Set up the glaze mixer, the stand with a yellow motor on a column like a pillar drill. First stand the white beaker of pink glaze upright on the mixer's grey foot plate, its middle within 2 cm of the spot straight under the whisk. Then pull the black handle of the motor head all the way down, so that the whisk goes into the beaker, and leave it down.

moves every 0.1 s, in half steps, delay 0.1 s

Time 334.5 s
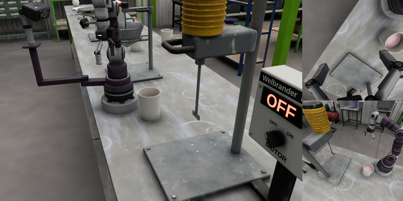C528 R461576464502600496532503595092e461543511

hold
R500504498500492500500
R497512497500480502500
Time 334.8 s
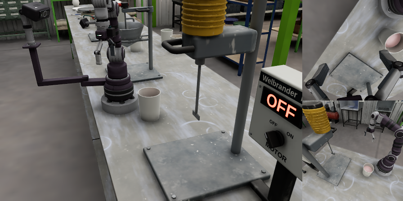C528 R461576464502600496532503595092e461543511

R493524496503458503500
R488536493505434505500
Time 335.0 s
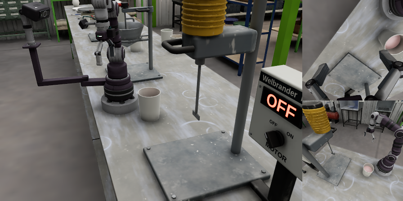C528 R461577463502600496526503597092e461543511

R488546493507414504500
R490552492507402502500
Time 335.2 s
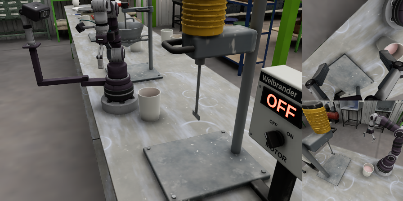C528 R460580463501600498507502600092e461543511

R493554496506396500500
R496556499507394496496
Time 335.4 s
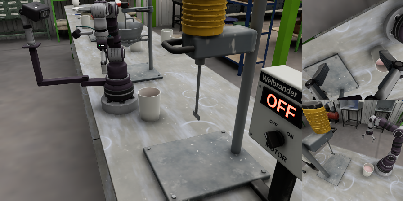C528 R459586462500600501472499596092e461543509

R501554504506392492500
R504552507505394488490
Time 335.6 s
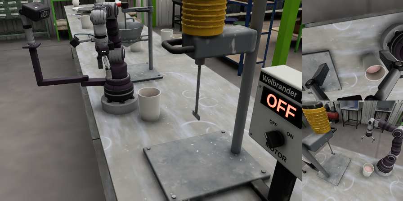C528 R459589462500600502452498587092e461543509

R509550510504394484500
R512548513503394481487
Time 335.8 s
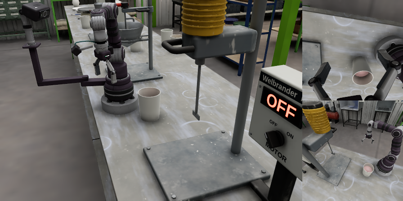C528 R459593463503600504428499569083e461544508

R517546516502394477500
R521542519499396473487
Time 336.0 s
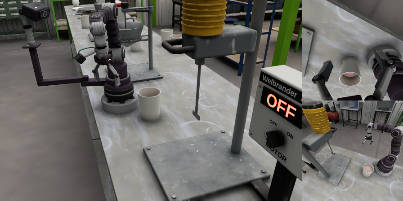C528 R460597464506600507411502545076e460544507

R527538524496398470500
R530534527493400465488
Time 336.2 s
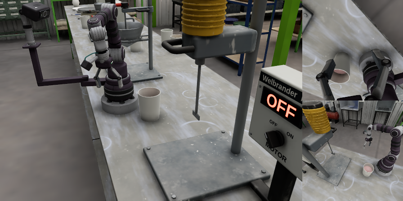C528 R462601465511599509402509517067e460544506

R535530530490400461500
R540528533487402458487
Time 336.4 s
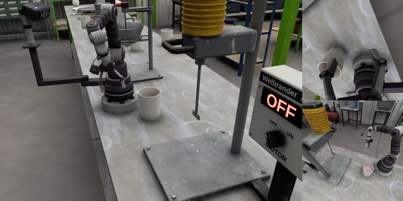C528 R464604468518598512402519489059e460544506

R544524536482404455500
R547522537479408450488
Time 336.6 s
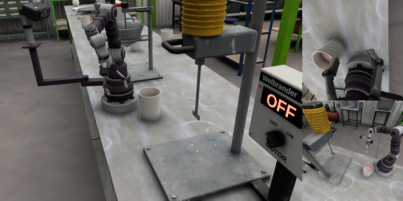C528 R467606470526596514412529462052e459544506

R551518538472412447500
R556516539467414444494
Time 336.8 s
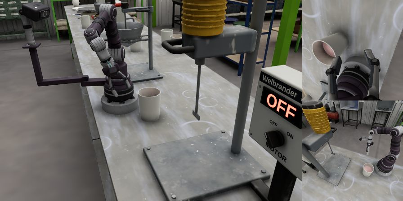C528 R471608473535592516429537440044e459544505

R559516538460418442500
R561516536455424439500e502506485
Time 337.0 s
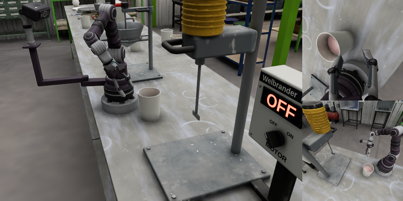C528 R476609476545588518452540422040e459545505

R560516534451432438500
R559516530447440437500
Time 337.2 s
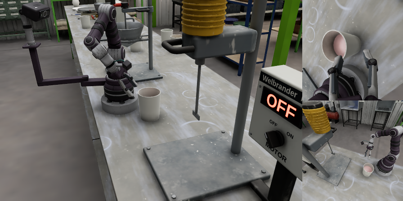C528 R481611479555581518477536409040e459545505

R552514524451452445500
R541512516458464457500
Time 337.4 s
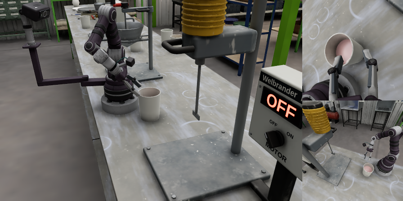C528 R486612482566573517498524403040e459546503

R527508510470478473500
hold
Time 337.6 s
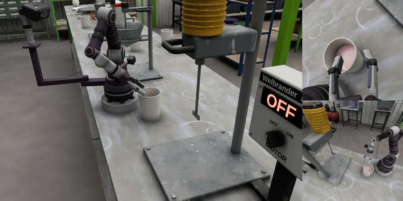C528 R489613483574566515511510401040e458547500

hold
hold
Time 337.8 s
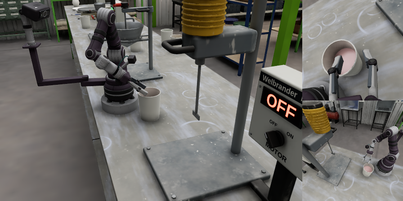C528 R490613483575564515513507401040e458547499

hold
R500502500500500500500
R506510500
R513520501
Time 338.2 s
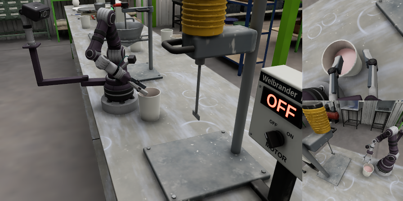C528 R490613483575564515513507401040e458548499

R521534503
R526544504
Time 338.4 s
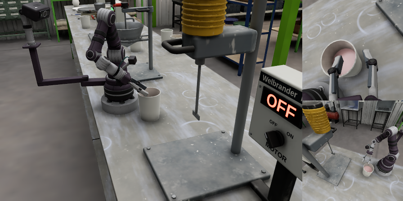C528 R491615483575564515513507401040e458548498

R528548505
R526546504
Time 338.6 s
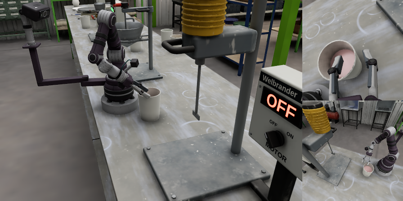C528 R493618484575564515513507401040e459549496

R521538503
R517530502
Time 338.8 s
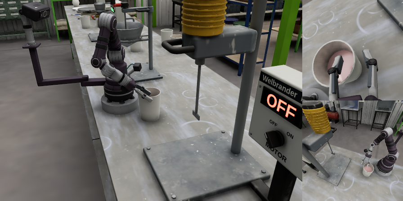C528 R496623484575564515513507401040e461552491

hold
R504508501
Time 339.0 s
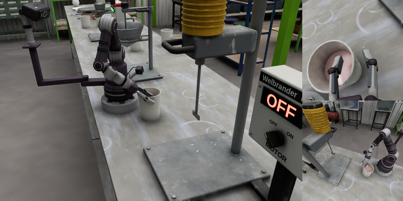C528 R497624484575564515514507401040e461553491

hold
R500500502500500500460
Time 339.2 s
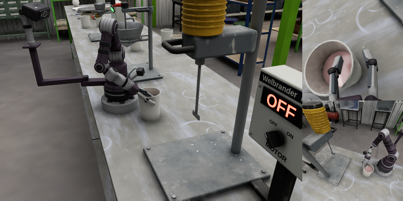C528 R497626484575564515513507401040e461554490

hold
R500500500
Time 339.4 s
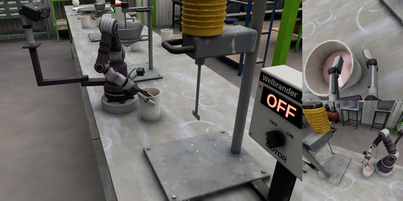C528 R497626484575564515513507401040e461554490

hold
hold
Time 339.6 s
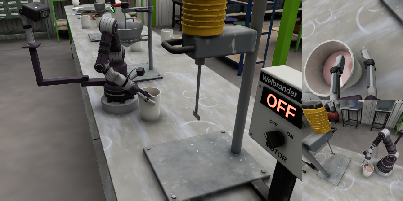C528 R497626484575564515513507401025e461554490

hold
hold
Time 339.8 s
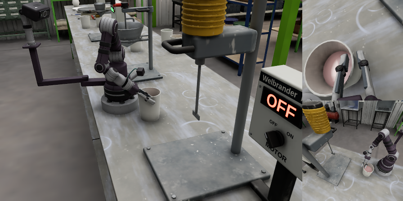C528 R497626484575564515513507401012e461554490

hold
hold
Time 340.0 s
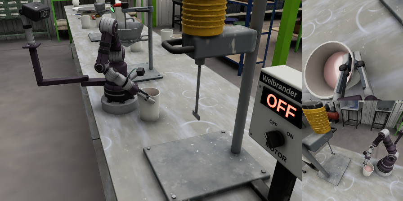C528 R497626484575564515513507401006e461554490

hold
R500498500
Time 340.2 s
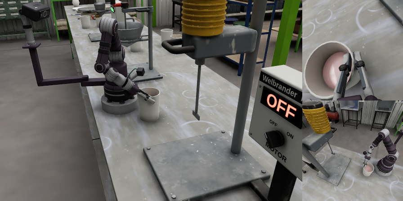C528 R497626484575564515513507401006e461554490

R500490500
R500476500
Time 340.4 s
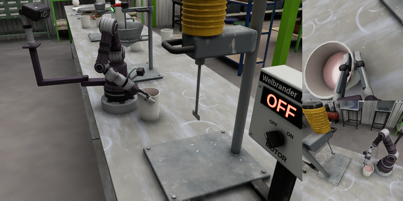C528 R497626484575564515513507401006e461554490

R500460500
R500450500
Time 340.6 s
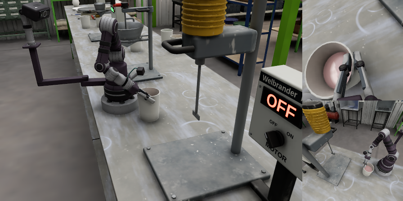C528 R497625484575564514513507401006e461553491

R500450500
R500454500
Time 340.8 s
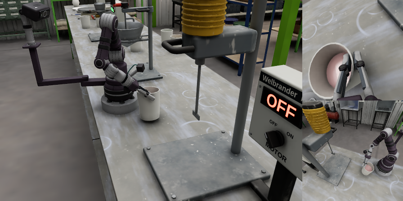C528 R497621484575565514513507401006e461551494

R500468500
hold
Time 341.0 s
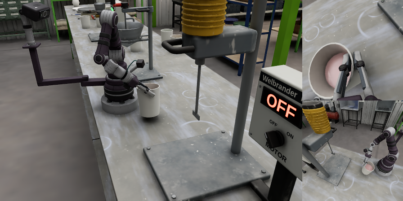C528 R497617484575565514513507401006e461548497

hold
hold
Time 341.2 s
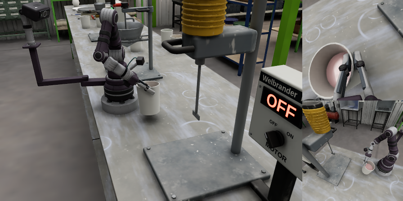C528 R497615484575564514513506401006e461547499

hold
R503498487502504500500
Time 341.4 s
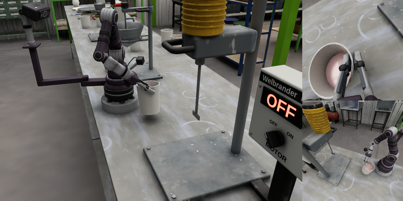C528 R498615484575564514513506401006e461547499

R508498473504510501500
R513498455504520501500
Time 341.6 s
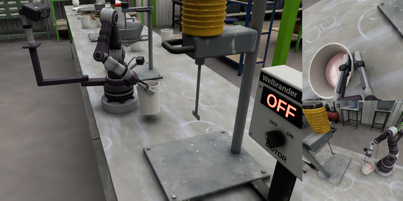C528 R498615483575564514512507401006e461548498

R518498442507530502500
R523500428509538502500
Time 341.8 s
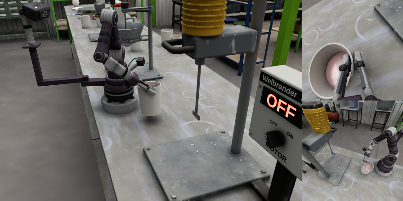C528 R499615481576564512509508401006e461548498

R525500419511544501500
R528498414511548501500
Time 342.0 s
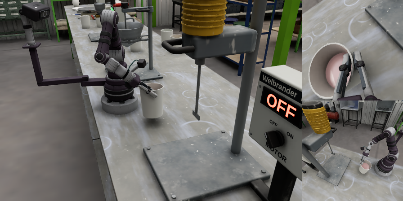C528 R500615476576565506499509400006e462549496

R527498412511550501500
R529498412511550501500
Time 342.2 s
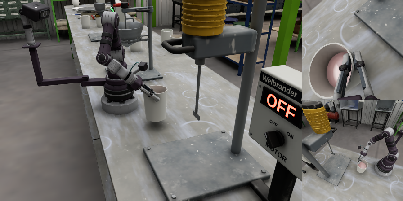C528 R503615469576565498487512402006e463550495

R527498411510550499500
R527498411510550498500
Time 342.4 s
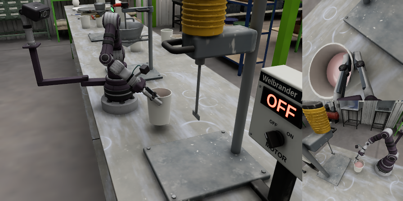C528 R505615462575565489473514405006e464551494

R527498411508550498500
R527498411506550499500
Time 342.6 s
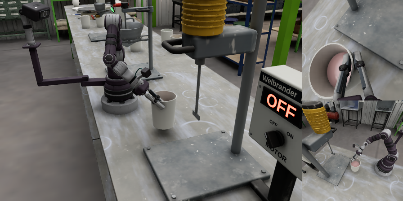C528 R507615455573565480460517410006e465552493

R528498410504550499500
R527498411502550500500
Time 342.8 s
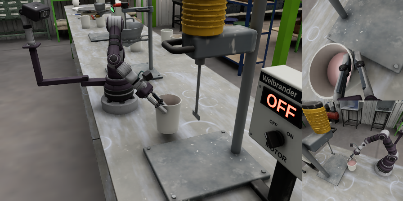C528 R509616447570565471448518416006e467553491

R527498411502552500500
R527498411502552500500
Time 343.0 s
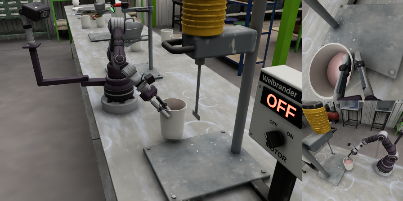C528 R512616440565566462437519424006e470554490

R527498411502552500500
R527498412500550498500
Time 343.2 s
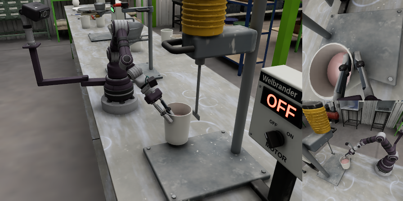C528 R514616433559566453427519434006e472556489

R524498415500548498500
R522500424500540498500
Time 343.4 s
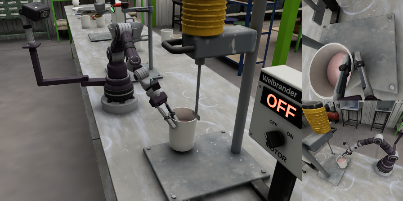C528 R516616426552566445419519445006e476559488

R518502435502532500500
R516506448502520500500
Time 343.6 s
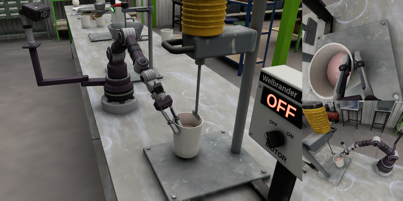C528 R518617419545565439412518455006e479563486

R512510460
R507516471
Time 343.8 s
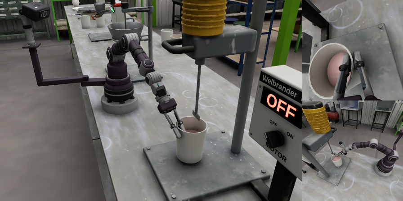C528 R520618414540566436409518463006e481570483

R502516483500502498500
R500512492
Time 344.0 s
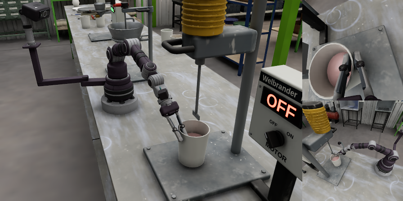C528 R521619412539566436409518463006e482572482

hold
hold
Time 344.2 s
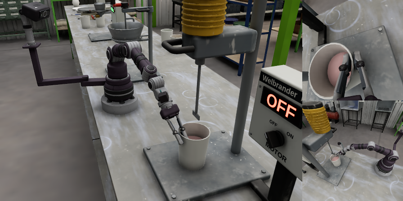C528 R521620411539566435409519464006e482574482

hold
R500498500
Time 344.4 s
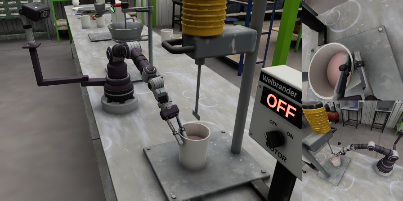C528 R521620411539565435409519464006e482574482

hold
hold
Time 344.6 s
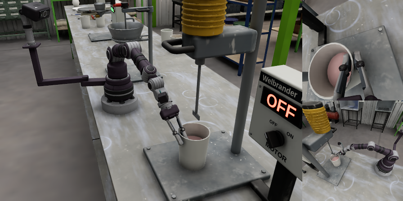C528 R521620411539565435409519464006e482574482

hold
hold
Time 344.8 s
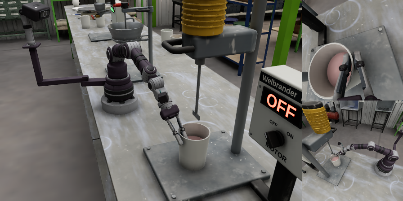C528 R521620411539565435409519464006e482574482

hold
hold
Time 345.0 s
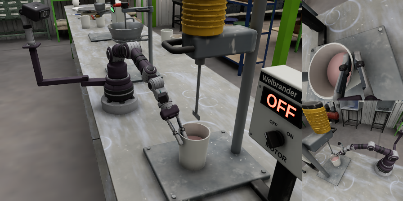C528 R521620411539565435409519464006e482574482

hold
R500498500500500500531
R500500500
hold
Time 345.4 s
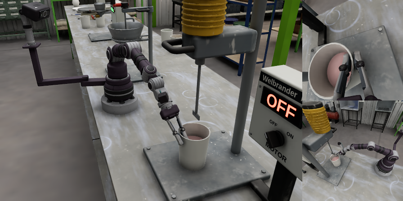C528 R521620411539565435409519464006e482574482

hold
hold
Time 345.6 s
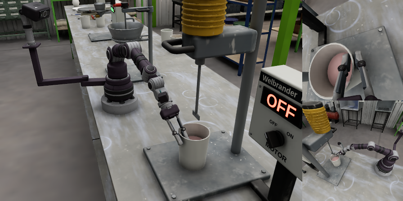C528 R521620411539565435409519464016e482574482

hold
hold
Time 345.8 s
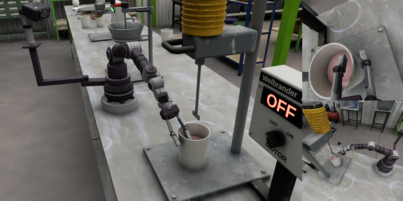C528 R521620411539565435409519464029e482574482

hold
hold
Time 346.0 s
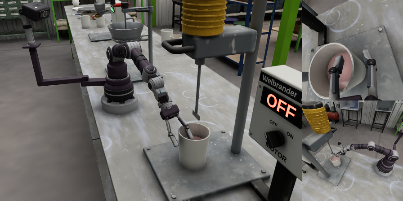C528 R521620411539565435409519464037e482574482

R496492507
R490480519
R481454538497496503500
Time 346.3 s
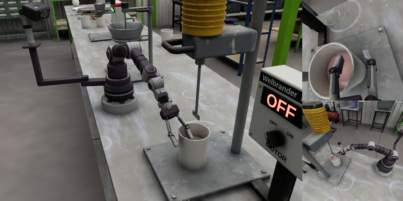C528 R521620411539565435409519464037e482573482

R471428557492490508500
R463406565478478520500
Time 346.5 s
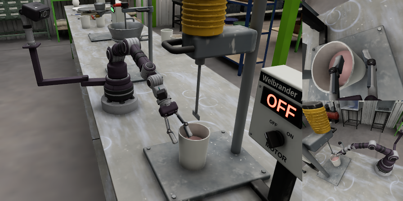C528 R520617413539565435409519463037e481569483

R461394564466464536500
R463388555455452549500
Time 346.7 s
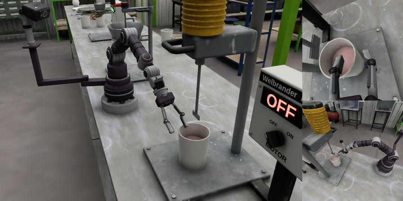C528 R517610418540564434410514459037e479560488

R465382548449446557500
R465380542445446560500
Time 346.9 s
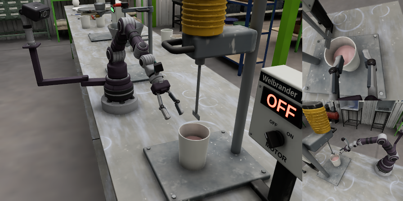C528 R514601423540561432415497447037e476553495

R467378540444448562500
R467378540442450564500
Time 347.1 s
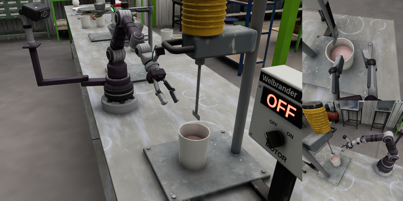C528 R510589428541556429429470436037e472546504

R468378537442452564500
R471376532443454566500
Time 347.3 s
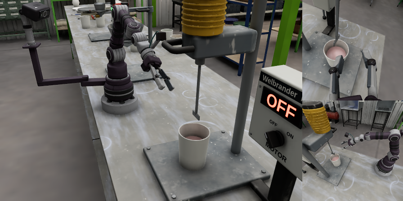C528 R508582430542553426441454434037e470545507

R475374525441456567500
R484374510443458566500
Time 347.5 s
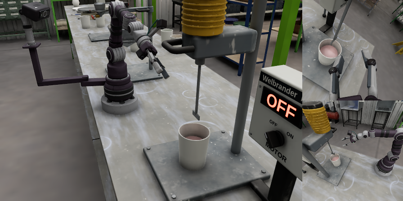C528 R506572433542549424460434436037e467543512

R494378493445462566500
R505394480454470555500
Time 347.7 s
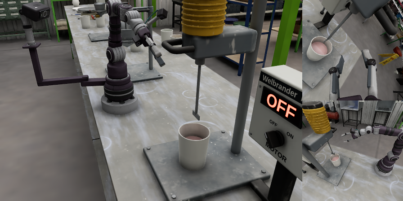C528 R504562434543544421481419445037e464542515

R511418472467480540500
R512446474481488521500
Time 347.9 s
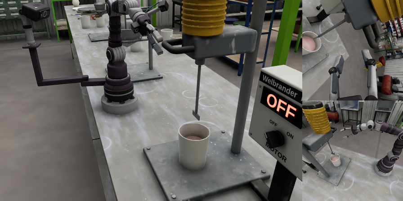C528 R504552433543540419501410456037e465542514

hold
hold
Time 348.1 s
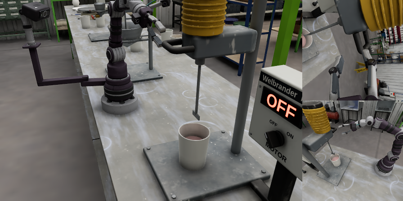C528 R505546431544538419511408463037e467543510

hold
hold
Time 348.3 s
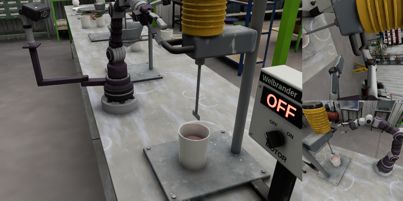C528 R505546430544538418512408464037e467543510

R501500498
R507504488
R514508476
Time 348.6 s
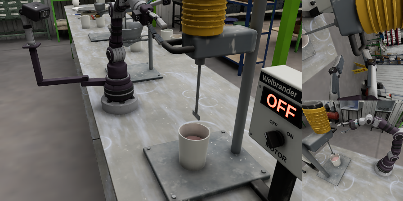C528 R506546430544538418512408464037e468543510

R523514461
R527518452
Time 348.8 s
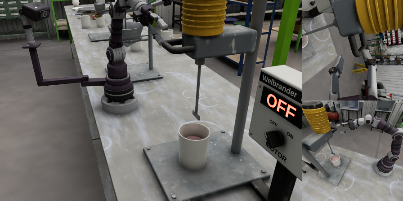C528 R506546429544538418512408464037e468544509

R526520450
R522518457
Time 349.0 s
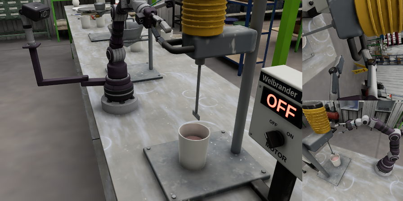C528 R509547425544538418512408464037e470546505

R515512471
R509506485
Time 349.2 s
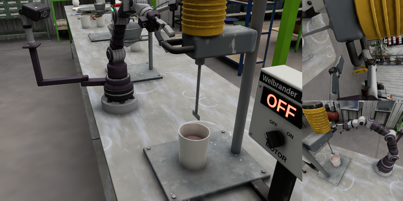C528 R510549421544538418512408464037e472548500

hold
R500502498500500500463
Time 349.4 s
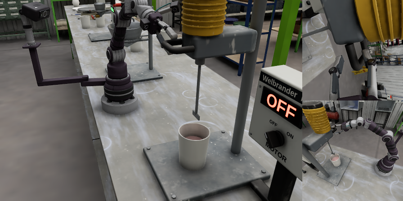C528 R512550419544538418512408464037e473549498

hold
R500500500
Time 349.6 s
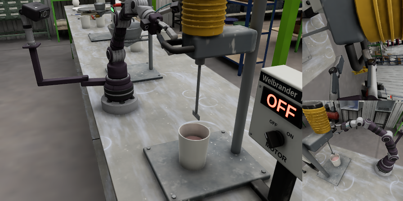C528 R512550419544538418512408464037e473550498

hold
hold
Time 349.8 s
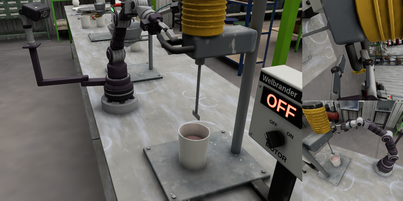C528 R512550419544538418512408464023e473550498

hold
hold
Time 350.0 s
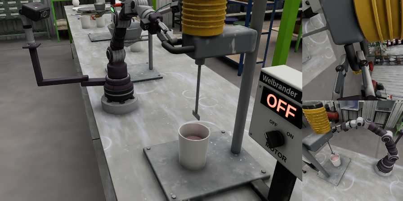C528 R512549419544537418512407464015e473550498

hold
R500506502
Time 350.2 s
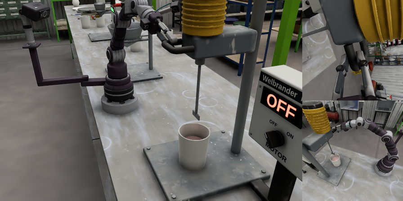C528 R512549419544537418512407464015e473550498

R500516502
R500532502
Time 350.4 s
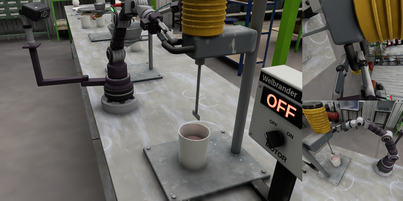C528 R512549419544537418512407464015e473550498

R500558502
R500578502
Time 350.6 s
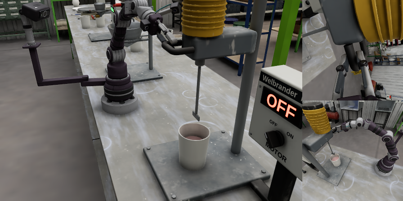C528 R512551419544537418512407465015e473549499

R500594502
R500604502
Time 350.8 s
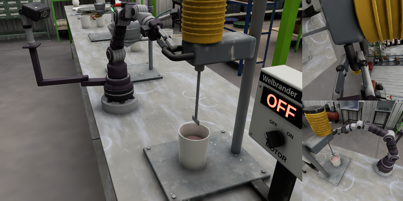C528 R512555419544536418512407465015e473548501

R500606502
R499606502
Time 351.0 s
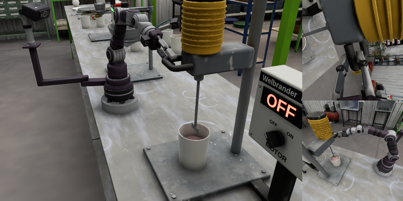C528 R512563419544536418511407465015e473547502

R499598502
R499586502
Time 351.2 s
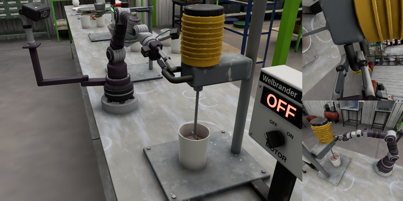C528 R512570419544536418511407465015e473548502

R499570502
R499556502
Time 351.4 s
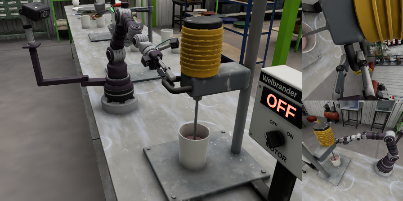C528 R512577419544536418511407465015e474548501

R499544502
R499536502
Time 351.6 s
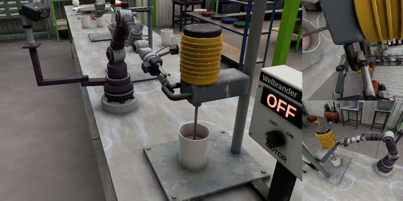C528 R512581419544536418512407465015e475549500

R499532502
R499528502
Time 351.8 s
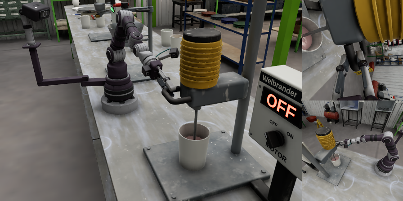C528 R512584419544536418512407465015e475550499

R499524502
hold
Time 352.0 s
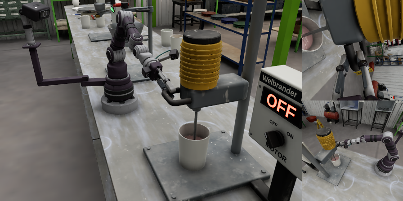C528 R512585419544535418511407466015e475550499

hold
hold
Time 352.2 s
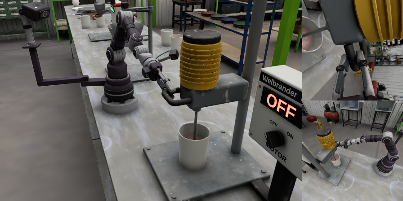C528 R512585419544535418511407466015e475550499

R499514502507500502508
R499506502507500502527
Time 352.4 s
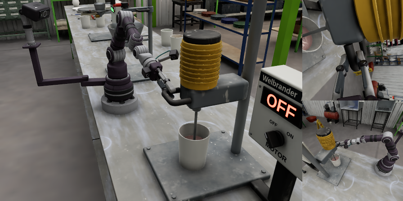C528 R512585419544535418511406466015e475550499

R499504502
hold
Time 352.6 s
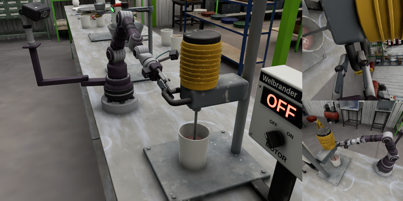C528 R512585419544537418512407465022e475550499

R500496500
hold
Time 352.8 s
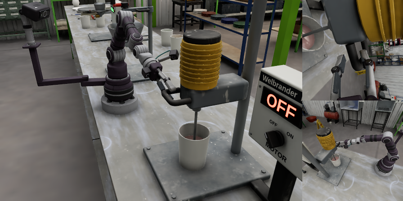C528 R511585419544538419512408464033e475550499

hold
R499498502500500500505
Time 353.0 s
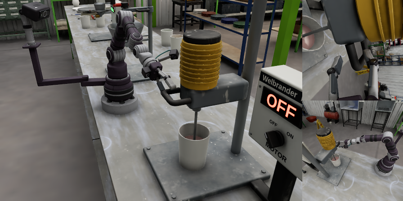C528 R511585419544538419512408464042e475550499

R492492517
R482486534500500500540
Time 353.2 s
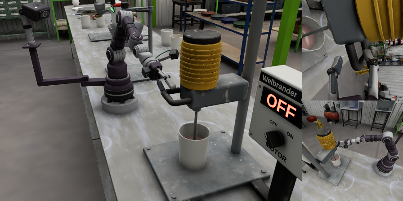C528 R511585419544538419512408464042e475550499

R468482560500500500540
R458482579500500500540
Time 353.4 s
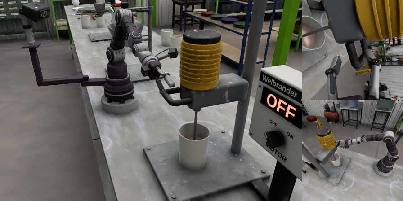C528 R510584421544538419512408464051e474548501

R457488581500500500533
R462494570
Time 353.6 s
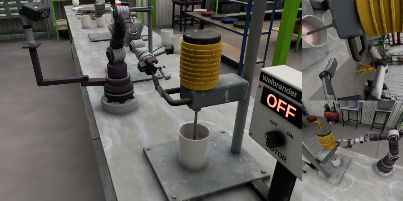C528 R507582427544538419512408464067e471545506

R477500545
hold
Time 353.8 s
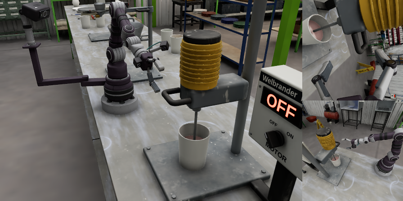C528 R503582434544537418512407464089e466543513

hold
hold
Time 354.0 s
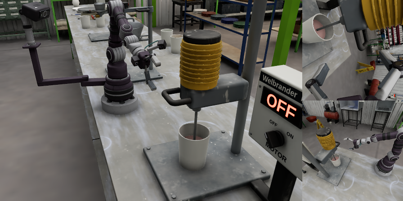C528 R503582436544538418512408464092e466542514

hold
hold
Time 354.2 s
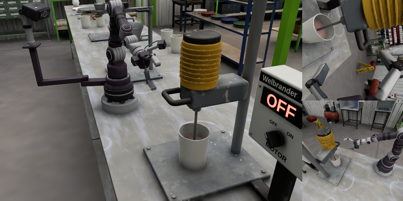C528 R503582436544538419512408464092e465542514

hold
hold
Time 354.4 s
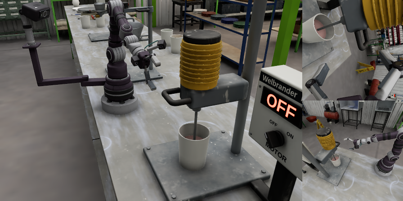C528 R502582436544538419512408464092e465542514

hold
hold
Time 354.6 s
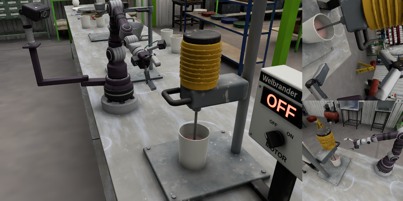C528 R502582436544538419512408464092e465542514

hold
hold
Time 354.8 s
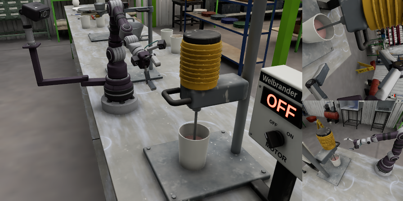C528 R502582436544538419512408464092e465542514

hold
hold
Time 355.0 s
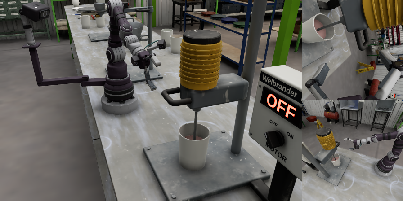C528 R502582436544538419512408464092e465542514

hold
hold
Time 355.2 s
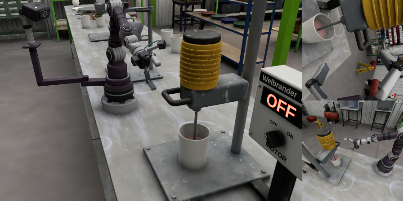C528 R502582436544538419512408464092e465542514

hold
hold
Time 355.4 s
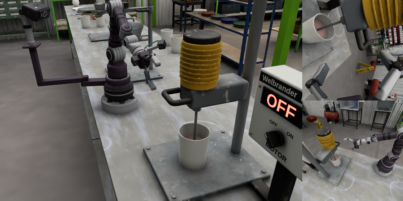C528 R502582436544538419512408464092e465542514

done
